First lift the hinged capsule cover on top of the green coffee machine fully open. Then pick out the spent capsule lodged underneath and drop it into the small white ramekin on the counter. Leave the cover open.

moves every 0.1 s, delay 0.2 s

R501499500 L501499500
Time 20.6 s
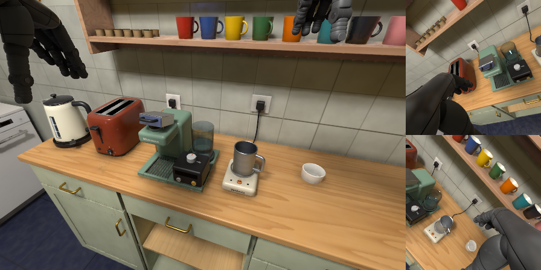C533 R542503330500600500505500600096t515488623i521606624m504606625r487607622l472604602e596497269 L444520323500600500495500400096t515512623i521394624m504394625r487393622l472396602e390497246

hold
Li501500500r500511501l500502501
Li502500500m501500500r500542494l502524507
Li502500500m502500500r502563467l506554496
R500500500 Lr503549448l507560468
Lr502521458l505536455
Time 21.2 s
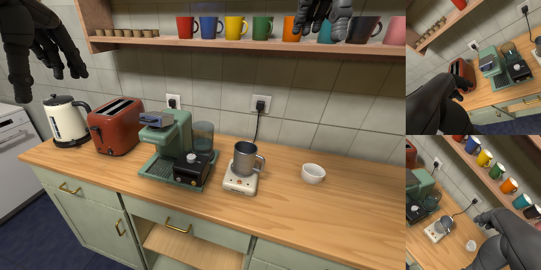C533 R542503330500600500505500600096t515488623i521606624m504606625r487607622l472604602e596497269 L444520322500600500495500400096t515512623i523395624m505394625r487425619l473413608e390497246

Ll501510466
Ll500499485
Li500502501r500499495
L499502501502501500500t500495501i500505501m500505500l501499497
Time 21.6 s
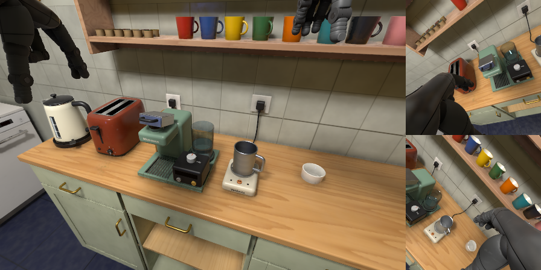C533 R542503330500600500505500600096t515488623i521606624m504606625r487607622l472604602e596497269 L444520323500600500495500400096t515512623i523394624m506394625r490461570l478462562e390497246

L498506501504502499500
L496511503508503498500t500496501m500505500l500500499
L494516504511504497500t500494501i500502500m500501500
L493520505514506496500t500499500i501500500m500501500
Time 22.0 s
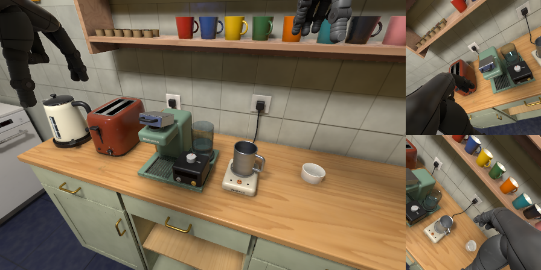C533 R542503330500600500505500600096t515488623i521606624m504606625r487607622l472604602e596497269 L443522323501600506493506400093t515507624i523400625m506399625r490460566l479461560e386501244

L492523506516507496500
L492524506517507496500
L492525506517507496500
L493525506517507496500
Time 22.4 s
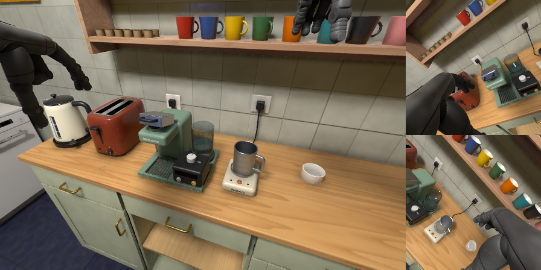C533 R542503330500600500505500600096t515488623i521606624m504606625r487607622l472604602e596497269 L440531327508596526485527405091t515506624i524400625m506400625r490460566l478461560e375515242

L493525507517507496500
L493525507517507496500
L493525508517507496500
L495526511517507496500
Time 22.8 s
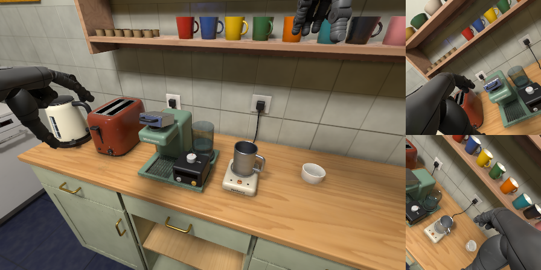C533 R542503330500600500505500600096t515488623i521606624m504606625r487607622l472604602e596497269 L437541330517586547478550416092t515506624i524400625m506400625r490460566l478461560e365541243

L497526516517506496500
L502523523516505496500
L507518530513503497500
L510514533511501498500e496476501
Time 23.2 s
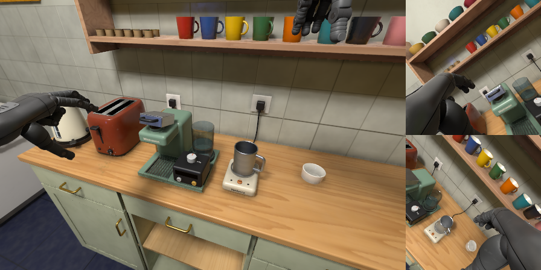C533 R542503330500600500505500600096t515488623i521606624m504606625r487607622l472604602e597497269 L436550335526574563475568431092t515506624i524400625m506400625r490460566l478461560e364566244

L508509528508499498500e496446501
L508505521504500499500e500435503
L510502516502500500500e504442509
L511502516502500500500e506460515
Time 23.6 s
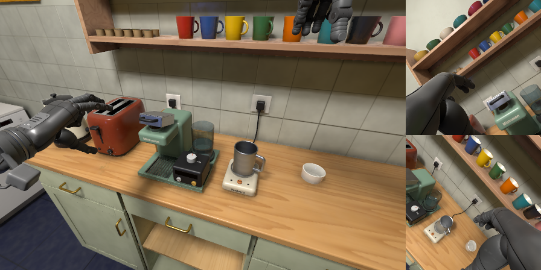C533 R542503330500600500505500600096t515488623i521606624m504606625r487607622l472604602e597497268 L439555347529564571477577441092t515506624i524400625m506400625r490460566l478461560e364560244

L509500516e507474517
L508500517502499499500e507481518
L513500526503498499500e513474530
L520500538503497499500
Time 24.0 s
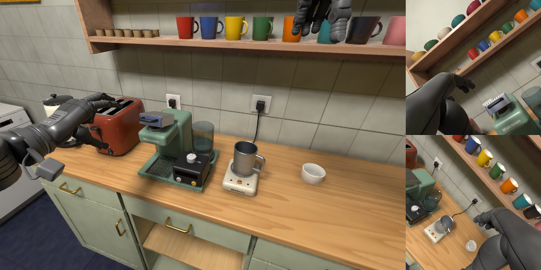C533 R542503330500600500505500600096t515488623i521606624m504606625r487607622l472604602e596497269 L443556355529562573477578443092t515506624i524400625m506400625r490460566l478461560e366540251

L524501543503498499500
L523501540502498499500
L517500530502498499500
L511499520502498499500
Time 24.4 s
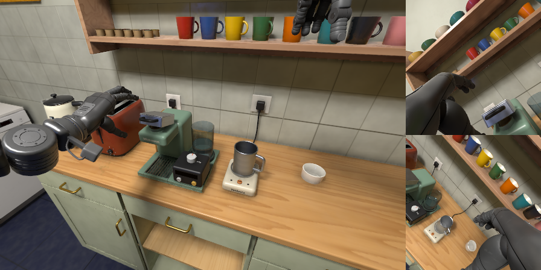C533 R542503330500600500505500600096t515488623i521606624m504606625r487607622l472604602e596497269 L450557368528559576479581445092t515506624i524400625m506400625r490460566l478461560e373531265

L505499509
hold
hold
L500499499
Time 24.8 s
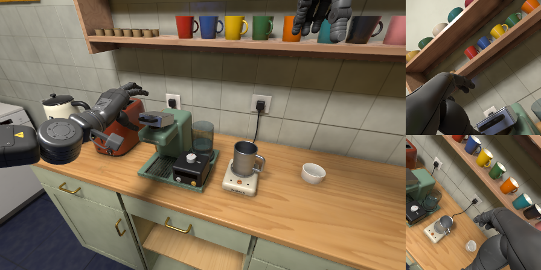C533 R542503330500600500505500600096t515488623i521606624m504606625r487607622l472604602e596497268 L454557376527558577481582446092t515506624i524400625m506400625r490460566l478461560e379529275

hold
L502500501
L504503506502500500500
L505505512504500499500
L507508518506500498500e511506520
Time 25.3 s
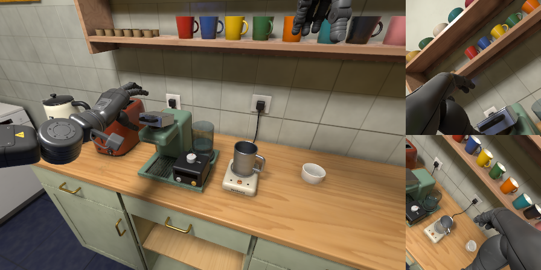C533 R542503330500600500505500600096t515488623i521606624m504606625r487607622l472604602e596497268 L454557376527557577481582446092t515506624i524400625m506400625r490460566l478461560e380529276

L508507520506500498500e514502521
L509500517504500498500e513499517
L507491514502500499500e511496511
L506480512
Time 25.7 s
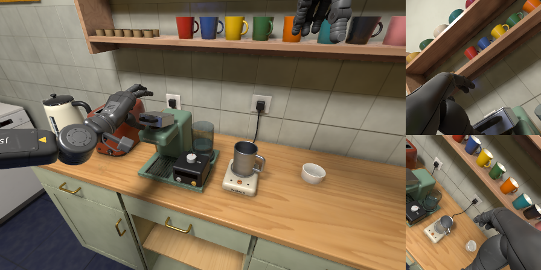C533 R542503330500600500505500600096t515488623i521606624m504606625r487607622l472604602e596497268 L456560383528552581483586451092t515506624i524400625m506400625r490460566l478461560e383531282

L505475513499500501500
L507472517
L509475522498500501500
L511478526498500501500t500499501
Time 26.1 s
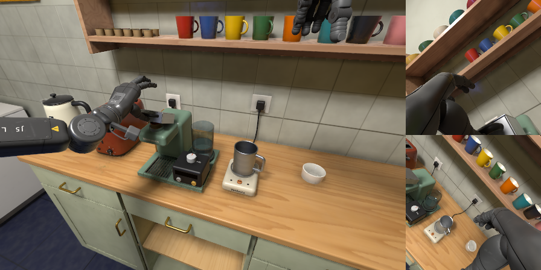C533 R542503330500600500505500600096t515488623i521606624m504606625r487607622l472604602e596497268 L459553390529551581483586452092t515507624i524400625m506400625r490460566l478461560e389526286

L512482529497500501500
L512486531497500501500
L512490531
L511494528498499501500
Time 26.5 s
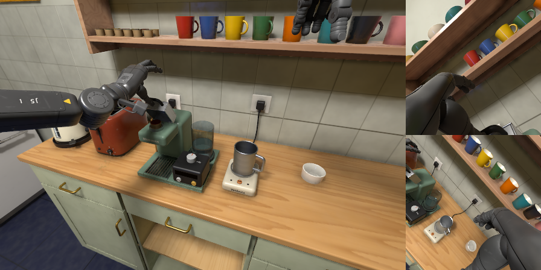C533 R542503330500600500505500600096t515488623i521606624m504606625r487607622l472604602e596497268 L463545401528554579482584449093t515507624i524400625m506400625r490460566l478461560e398521292

L510498525t500498500
L508499520499500501500e512515516
L506501516499500500500e504524515
L504501513e502525513
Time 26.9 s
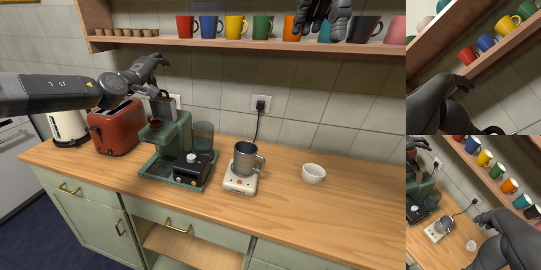C533 R542503330500600500505500600096t515488623i521606624m504606625r487607622l472604602e596497268 L467544413527557577481582446092t515507625i524400625m506400625r490460566l478461560e406524299

L502500507500500500500e500520509
L499499496t501498500
L497497489
L497497490
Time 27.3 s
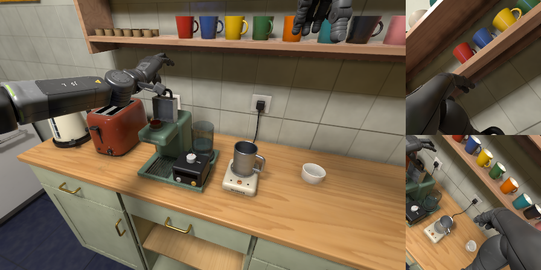C533 R542503330500600500505500600096t515488623i521606624m504606625r487607622l472604602e596497268 L468545417527558577481581445092t515507624i524400625m506400625r490460566l478461560e407530302

L499499495t500501500
hold
hold
hold
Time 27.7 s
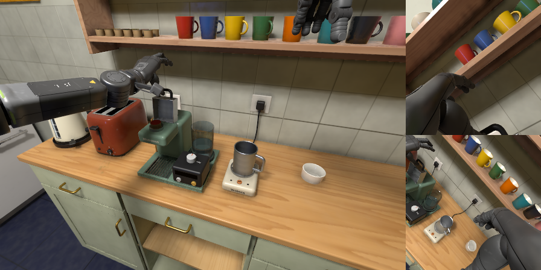C533 R542503330500600500505500600096t515488623i521606624m504606625r487607622l472604602e596497268 L467544415527558577481582446091t515505624i524400625m506400625r490460566l478461560e404530301

hold
hold
L500497497
L500497497
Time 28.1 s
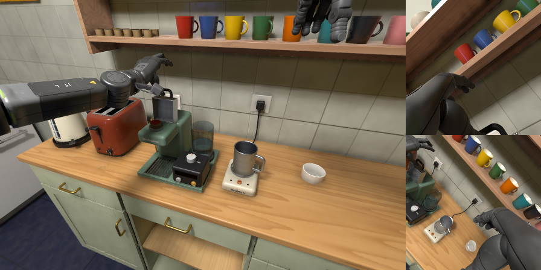C533 R542503330500600500505500600096t515488623i521606624m504606625r487607622l472604602e596497268 L468544415527558577480581445092t515506624i524400625m506400625r490460566l478461560e404530301

hold
hold
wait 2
Ri501500500r500489501l500498501
Ri502500500m501500500r500458494l502476507
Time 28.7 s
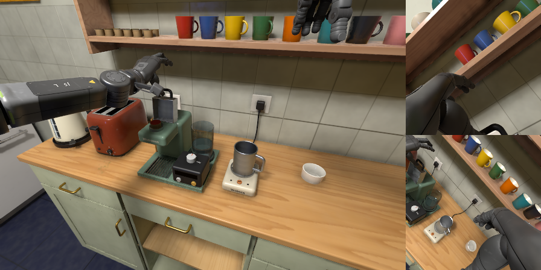C533 R542503330500600500505500600096t515488623i521606624m504606625r487607622l472604602e596497268 L467544414527558577481581445092t515506624i524400625m506400625r490460566l478461560e404530301

Ri502500500m502500500r502437467l506446496
Rm502500500r503451448l507440468
Rr502479458l505464455
Rl501490466
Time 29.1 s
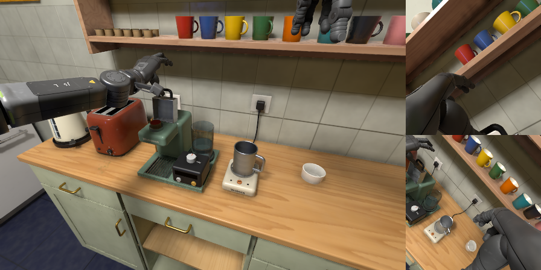C533 R542503330500600500505500600096t515488623i523605624m505606625r489548601l476560605e596497268 L467544414527558577481582445092t515506624i524400625m506400625r490460566l478461560e404530301

Rl500501485
Ri500498501r500501495
R497501501500500501500t500506501i500491501m500494500l501501497 L497498494
R492505505501501502500t500511501i500486501m500488500 L492498488
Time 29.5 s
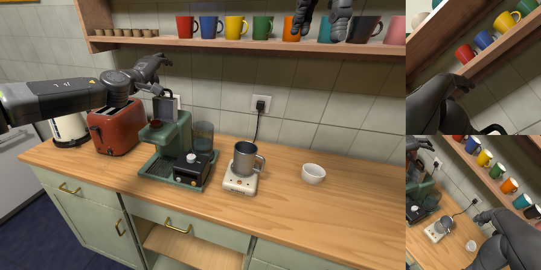C533 R542503330500600500505500600096t515488623i523605624m506606625r490539570l478539562e596497268 L467544414527558577481582445092t515506624i524400625m506400625r490460566l478461560e404530301

R483511511502502503500t500512501i501488500m500488500l500500499 L484496480
R474517516502502504500t500513500i501490500m500488500 L476495473
R467522521502502506500t500512500i500489500m500488500 L466495473
R464524524503503507500t500513500i500489500m500488500 L458495478
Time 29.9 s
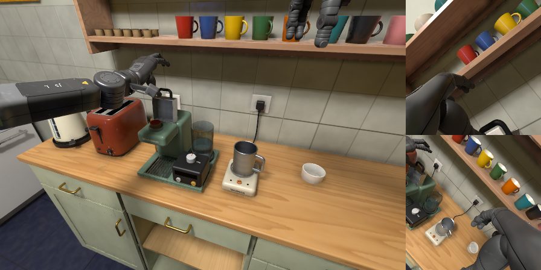C533 R537506333497600502507499600078t515500624i524590626m506594625r490540566l479539560e594498271 L463543409527558577481582446091t515506624i524400625m506400625r490460566l478461560e396529295

R462526526503503507500t500502500i500501500m500496500 L455495483
R462527527504504507500t501514499i500495499m500494499r500500499l501500499 L454495486
R462527527504504508500t500501500i500496500m500497500r500500501l501500500e479505519 L454496488
R462527526504503508500t500503500m500495500r500500501 L453495488
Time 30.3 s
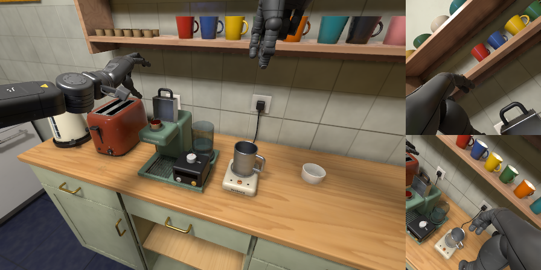C533 R522517344488599505511496599057t515511624i524583626m506583625r490540566l478539560e588501280 L447542401527558577481582446092t515506624i524400625m506400625r490460566l478461560e385531284

R462526526503503508500t500513498i499493499m500492499r500500499l500500499 L453494487
R463527526503503507500t502529493i499486497m500486496r500500497l500500497 L453495487
R463527527504504507500t500497500i500502500m500501500r500501500l500500501 L455495489
R462526527504504508500r500500501l500500502 L460495490
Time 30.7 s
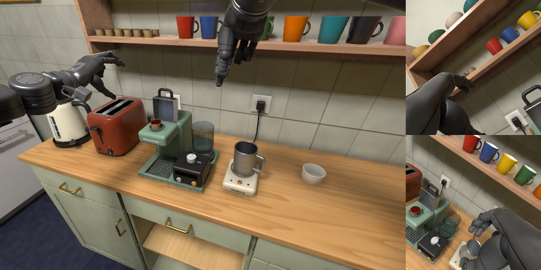C533 R508526354479597510515493599042t515519624i524576625m506576625r490540566l479539559e581503286 L430540397527558577481582446092t515506624i524400625m506400625r490460566l478461560e378534276

R462526527504503508500t499483503 L469496492
R463526526503503508500 L479497493
R463527526503504508500 L489498495
R463527526504504507500 L496498497
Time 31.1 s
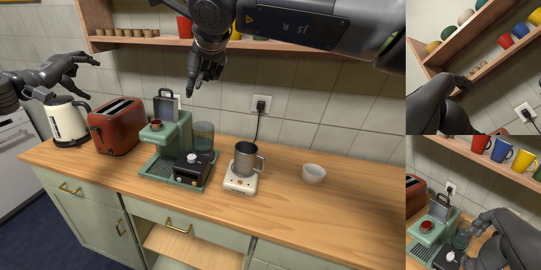C533 R492537366471594515521491597044t515518624i524577625m506576625r490540566l479539560e570508294 L413539393527558577481582446092t515506624i524400625m506400625r490460566l478461560e374536269

R463527526504503507500
R463527526504503507500e462532516
R467527525504503507500e465540517
R472528523503503506500e469543514
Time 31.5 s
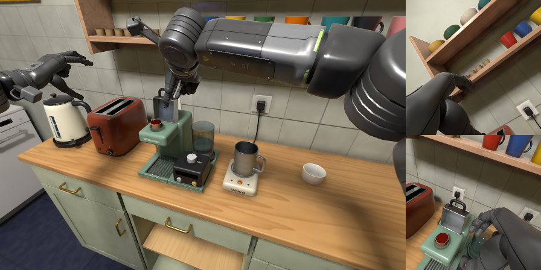C533 R474550378461590521527489596046t515516624i524577625m506577625r490540566l479539560e552520302 L410539392527558577481582445092t515506624i524400625m506400625r490460566l478461560e373537267

R480529520502503505500e473538510
R487529517502502504500
R493524513502502503500
R497517509502501502500
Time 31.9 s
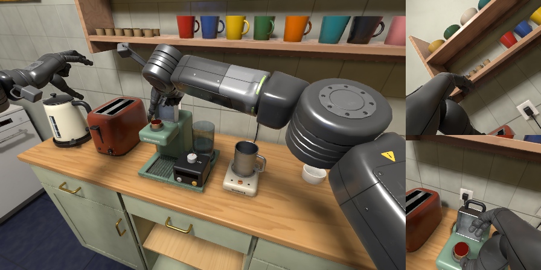C533 R463562388455586525532489594046t515516624i524577625m506577625r490540566l479539560e541534306 L410539392527558577481581445092t515506624i524400625m506400625r490460566l478461560e373536267

R498509504
hold
hold
hold
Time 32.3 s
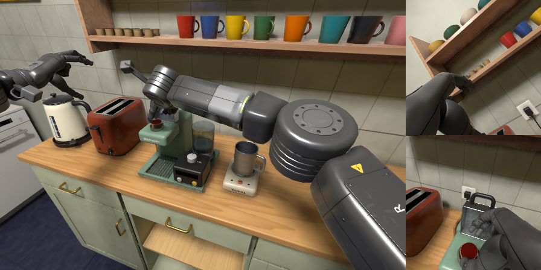C533 R461568392454584527533488594046t515516624i524577625m506577625r490540566l479539560e539538307 L410539392527558577481582445092t515506624i524400625m506400625r490460566l478461560e373536267

R502499499
hold
L502498499
hold
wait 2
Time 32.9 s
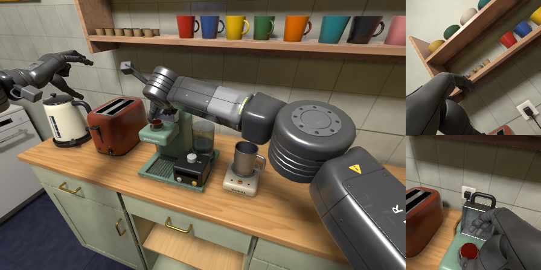C533 R461569392454584527533488594046t515516624i524577625m506577625r490540566l479539560e539538307 L410539392527558577481581445092t515506624i524400625m506400625r490460566l478461560e373536267

R501510498t500504500i500497500m500497500
R501520498500499501500t500506500i500495500m500496500e502517505
R502520499m500496500e503519505
R502511499t500504500i500495500m500496500 L502498499
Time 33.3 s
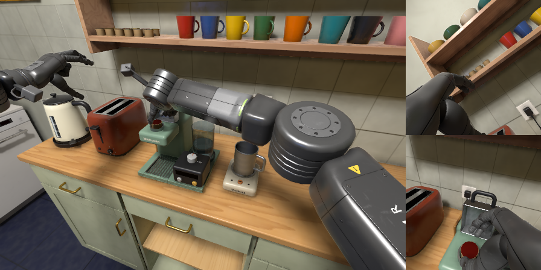C533 R461573392454584527532488594040t515519624i524575625m506574625r490540566l479539560e540541308 L410539392527558577481582445092t515506624i524400625m506400625r490460566l478461560e373536268

Rt500504500i500495500m500496500
R501500498t500499500i500495500m500499500
Ri500495500m500501500
Rt500505499i500498499m500497499l500500499
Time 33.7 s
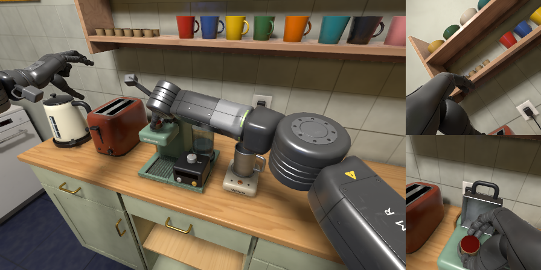C533 R461576392453584527532488594034t516522624i524569625m506572625r490540566l479539560e541543309 L410539392527558577481582445092t515506624i524400625m506400625r490460566l478461560e373536267

Rt501516497i499494498m500493498r500500498l500500497
Rt501524494i498489497m500488497r500500497l501500497
Rt502525492i498488497m500487496r500500497
Rr500500497l501501497
Rr500500497
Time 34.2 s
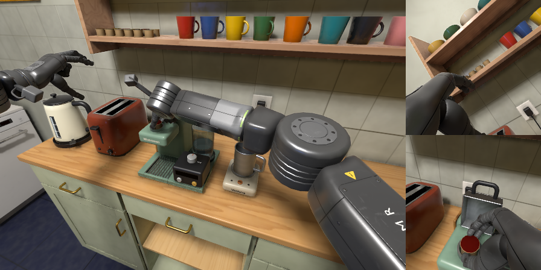C533 R461576392453584527532488594032t516524624i524568625m506573625r490540564l479539557e541544309 L410539392527558577481582445092t515506624i524400625m506400625r490460566l478461560e373536267

Rr500500497l500500498
Rr500500497l500500498
R501497499
R501493499r500501498l500501498
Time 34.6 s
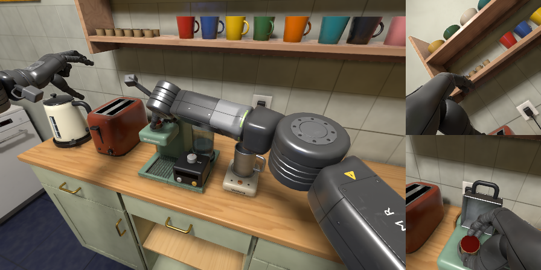C533 R461576392453584527532488594032t516524624i523568625m507573625r490540560l479540555e541544309 L410539392527558577481582445092t515506624i524400625m506400625r490460566l478461560e373536268

R501488498
R501483498
R506478496500500500500t503526492i499486496m499491497r500501499l500501499
R512475492500500499500
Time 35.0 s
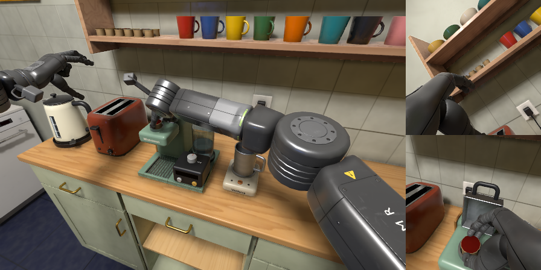C533 R461574392453584527532488594028t515525624i523568625m506568624r490541558l478541552e540542308 L410539392527558577481581445092t515506624i524400625m506400625r490460566l478461560e373536267

R525479487500499498500t502518496i499489498m500494499r499501499l500501499
R540488482499499497500t501515496i499494499m500491497r499501499
R551496479499499497500t501516496m500489496
R555499478498498497500t502519494i498492497m500487495r500501499
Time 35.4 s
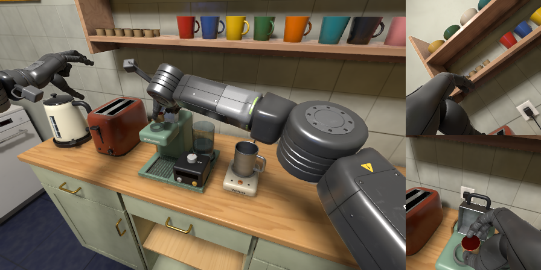C533 R465566389454585527531487594025t515528624i524564625m506570625r490542557l478542551e546538308 L410539392527558577481582445092t515506624i524400625m506400625r490460566l478461560e373536267

R556501480498498496500t502521493i498491497m500487495
R556502483498498495500t502522493m500486495
R556503487498498494500
R557504491498498494500
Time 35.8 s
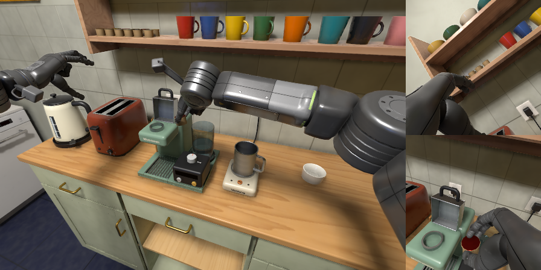C533 R488566381458587524529487595025t515528624i523564625m506570625r490543556l478542551e574534306 L410539392527558577480581445092t515506624i524400625m506400625r490460566l478461560e373536267

R558506496498497494500
R558507500498497494500t501515496i499494499m501490497
R558507502497497493500i499494498
R557508502497498493500
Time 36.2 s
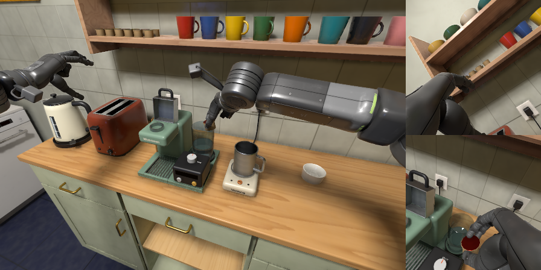C533 R508567378464591522525487596025t515528624i523564625m506570625r490543556l478542551e588535302 L410539392527558577481582445092t515506624i524400625m506400625r490460566l478461560e373537268

R556508502498498493500t500515496
R556508502498497493500
R557507502498497492500
R558507503498498492500
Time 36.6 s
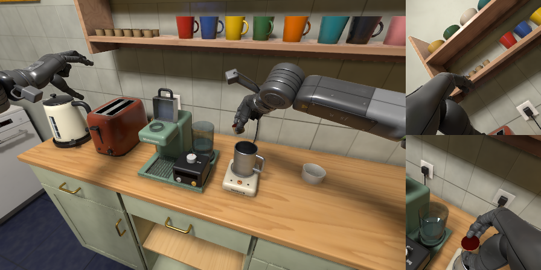C533 R531571379472594517521488597025t515527624i524564625m506570625r490543556l478542551e601537295 L410539392527558577481581445092t515506624i524400625m506400625r490460566l478461560e373537267

R557507503498498493500
R557507503498497493500
R557508502498497493500
R557508502498498493500t501516496i499495499
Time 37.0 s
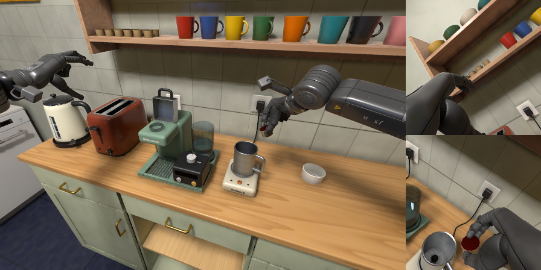C533 R557575381482598513515490598025t515527624i524564625m506570625r490543556l478542551e612541287 L410539392527558577481581445092t515506624i524400625m506400625r490460566l478461560e372537268

R556510502498498493500
R555513502498498493500e511506489
R552519502498498494500t502518495i498493498m500488496e510506489
R548525502499498495500t502520493i498492497m499487495
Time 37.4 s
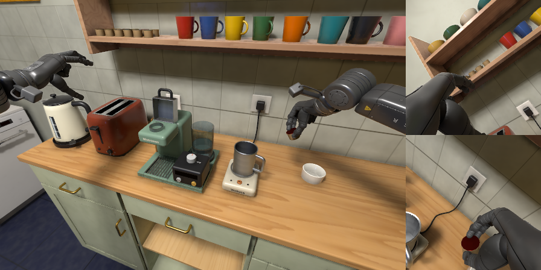C533 R580579382492599510511491599025t515527624i524564625m506570626r490543556l478542551e618544282 L410539392527558577481581445092t515506624i524400625m506400625r490460566l478461560e372537268

R541532502499498496500t502523492i498491497m499486494
R534539501499499497500
R526541500500499497500t501519494i499491497m500487495
R521540500t501517495i499493498m501489496
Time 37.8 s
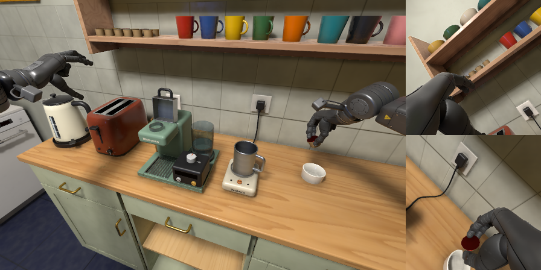C533 R597588383497600508508493599025t515528624i523565625m505570625r490543556l478542551e620547280 L410539392527558577481581445092t515506624i524400625m506400625r490460566l478461560e372537268

R516533500500500499500t500514496i499494498m501490496
R511524499t500515496
R506513499
hold
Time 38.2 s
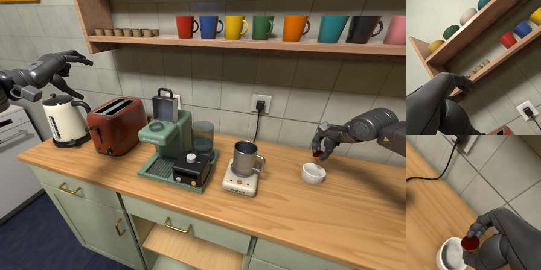C533 R606606383500600507507493600025t515527624i523564625m506570625r490543556l478542551e622554279 L410539392527558577480581445092t515506624i524400625m506400625r490460566l478461560e372537267

hold
hold
hold
hold
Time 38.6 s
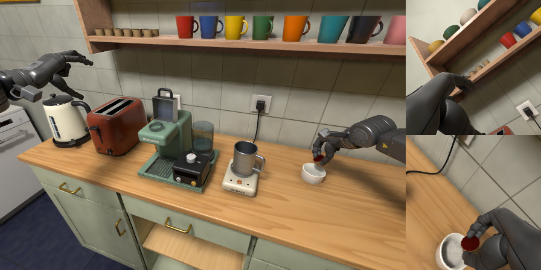C533 R607608383500600507507493600025t515527624i523564625m506570625r490543556l478542551e622555279 L410539392527558577481581445092t515506624i524400625m506400625r490460566l478461560e372537267

R500498499
hold
R500498498
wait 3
R500504499
R499510499
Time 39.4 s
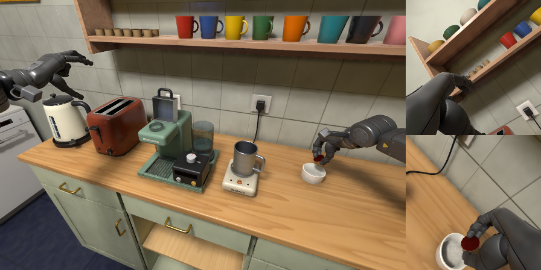C533 R607608383500600507507493600025t515527624i523564625m506570625r490543556l478542551e622555279 L410539392527558577481581445092t515506624i524400625m506400625r490460566l478461560e372537268

R498517499
R498519499
R499517499
R499511499
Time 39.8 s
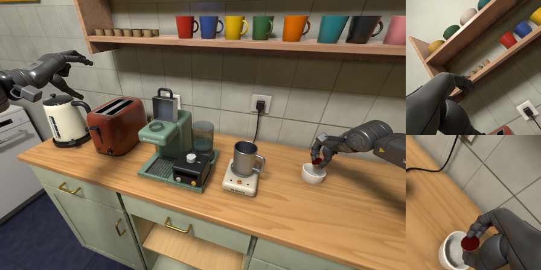C533 R607614383500600507507493600025t515527624i523564625m506570625r490543556l478542551e622557279 L410539392527558577481581445092t515506624i524400625m506400625r490460566l478461560e372537268

R499505499
hold
hold
hold
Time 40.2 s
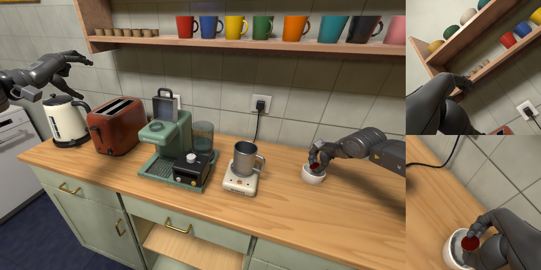C533 R606617383500600507507493600025t515527624i523564625m506570625r490543556l478542551e621558279 L410539392527558577480581445092t515506624i524400625m506400625r490460566l478461560e372537268

R501500499t500508498i499497500m500495499
R501501499t500501500i500500501m500499500
Rt500499500i500501500m500501500
R500500499t500498500i500502500m500501500
Rt500498500i500503500m500502500
R500498498t500498500i500503500m500503500
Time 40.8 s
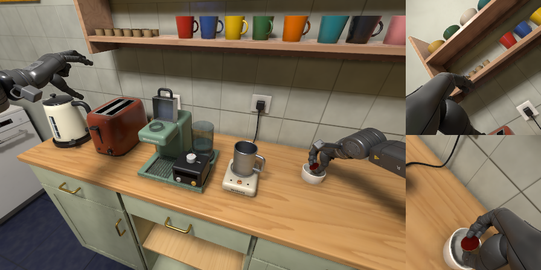C533 R607618383500600507507493600028t515525624i523565625m506571625r490543556l478542551e621559279 L410539392527558577481581445092t515506624i524400625m506400625r490460566l478461560e372537267

R500492497t500491500i500510500m500508500r500498503l500499501
R500484495t500489500i500512500m500509500r500498506l501498505
R500474492i500510500m500505500r500498506l500498504
R500466488t500496500r500500503l501499506
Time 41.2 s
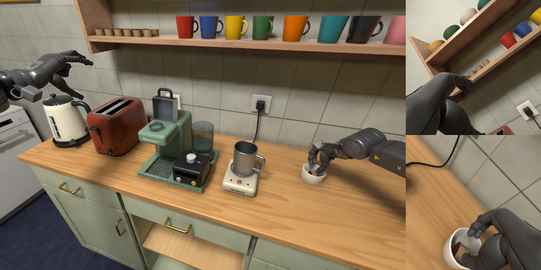C533 R607617383500600507507493600036t515522624i523570625m506575626r490542557l478542551e622558279 L410539392527558577481581445092t515506624i524400625m506400625r490460566l478461560e372537267

R499461483r500500502
R498459479r500500502l501499503e510483483
R499462479r500500502
R499468482r500500502l500500501
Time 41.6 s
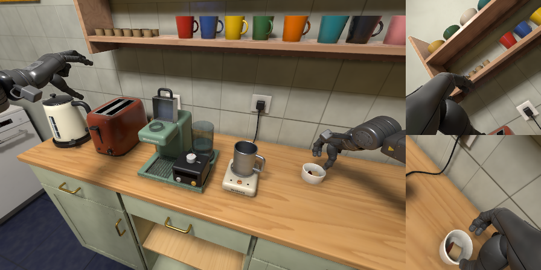C533 R606603377500600507507493600052t515513624i523580625m506581626r490540563l479539558e626552273 L410539392527558577481581445092t515506624i524400625m506400625r490460566l478461560e372537267

R499479487r500500502
R500485491
R500492495
hold
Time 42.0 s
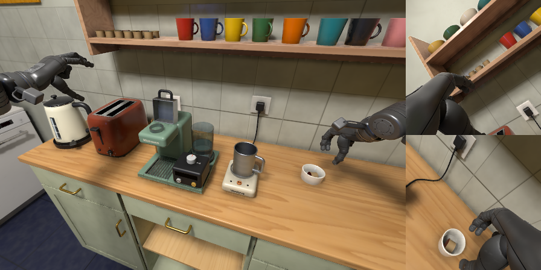C533 R606593372500600507507493599052t515513624i523580625m506581626r490540565l479539559e628550269 L410540393527558577481581445092t515506624i524400625m506400625r490460566l478461560e372537268

hold
hold
hold
hold
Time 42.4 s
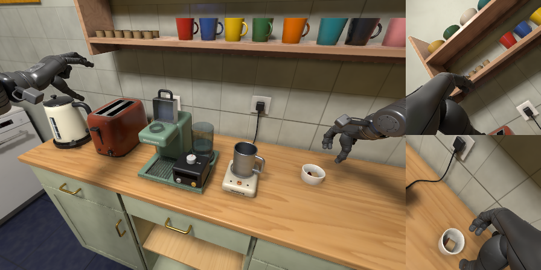C533 R606592371500600507507493600052t515513624i523580625m506581626r490540566l479539560e628550268 L410540393527558577481581445092t515506624i524400625m506400625r490460566l478461560e372537268

hold
hold
hold
hold
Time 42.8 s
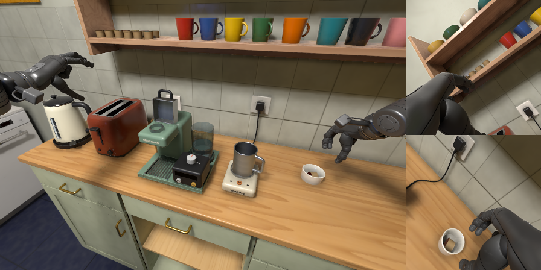C533 R606592371500600507507493600052t515513624i523580625m506581626r490540566l479539560e628550268 L410540393527558577481581445092t515506624i524400625m506400625r490460566l478461560e372537268

hold
hold
hold
hold
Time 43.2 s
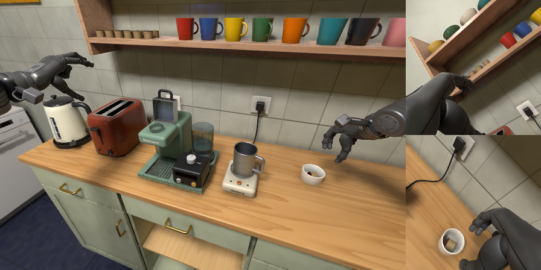C533 R606592371500600507507493600052t515513624i523580625m506581626r490540566l479539560e628550268 L410540393527558577481581445092t515506624i524400625m506400625r490460566l478461560e372537268

done
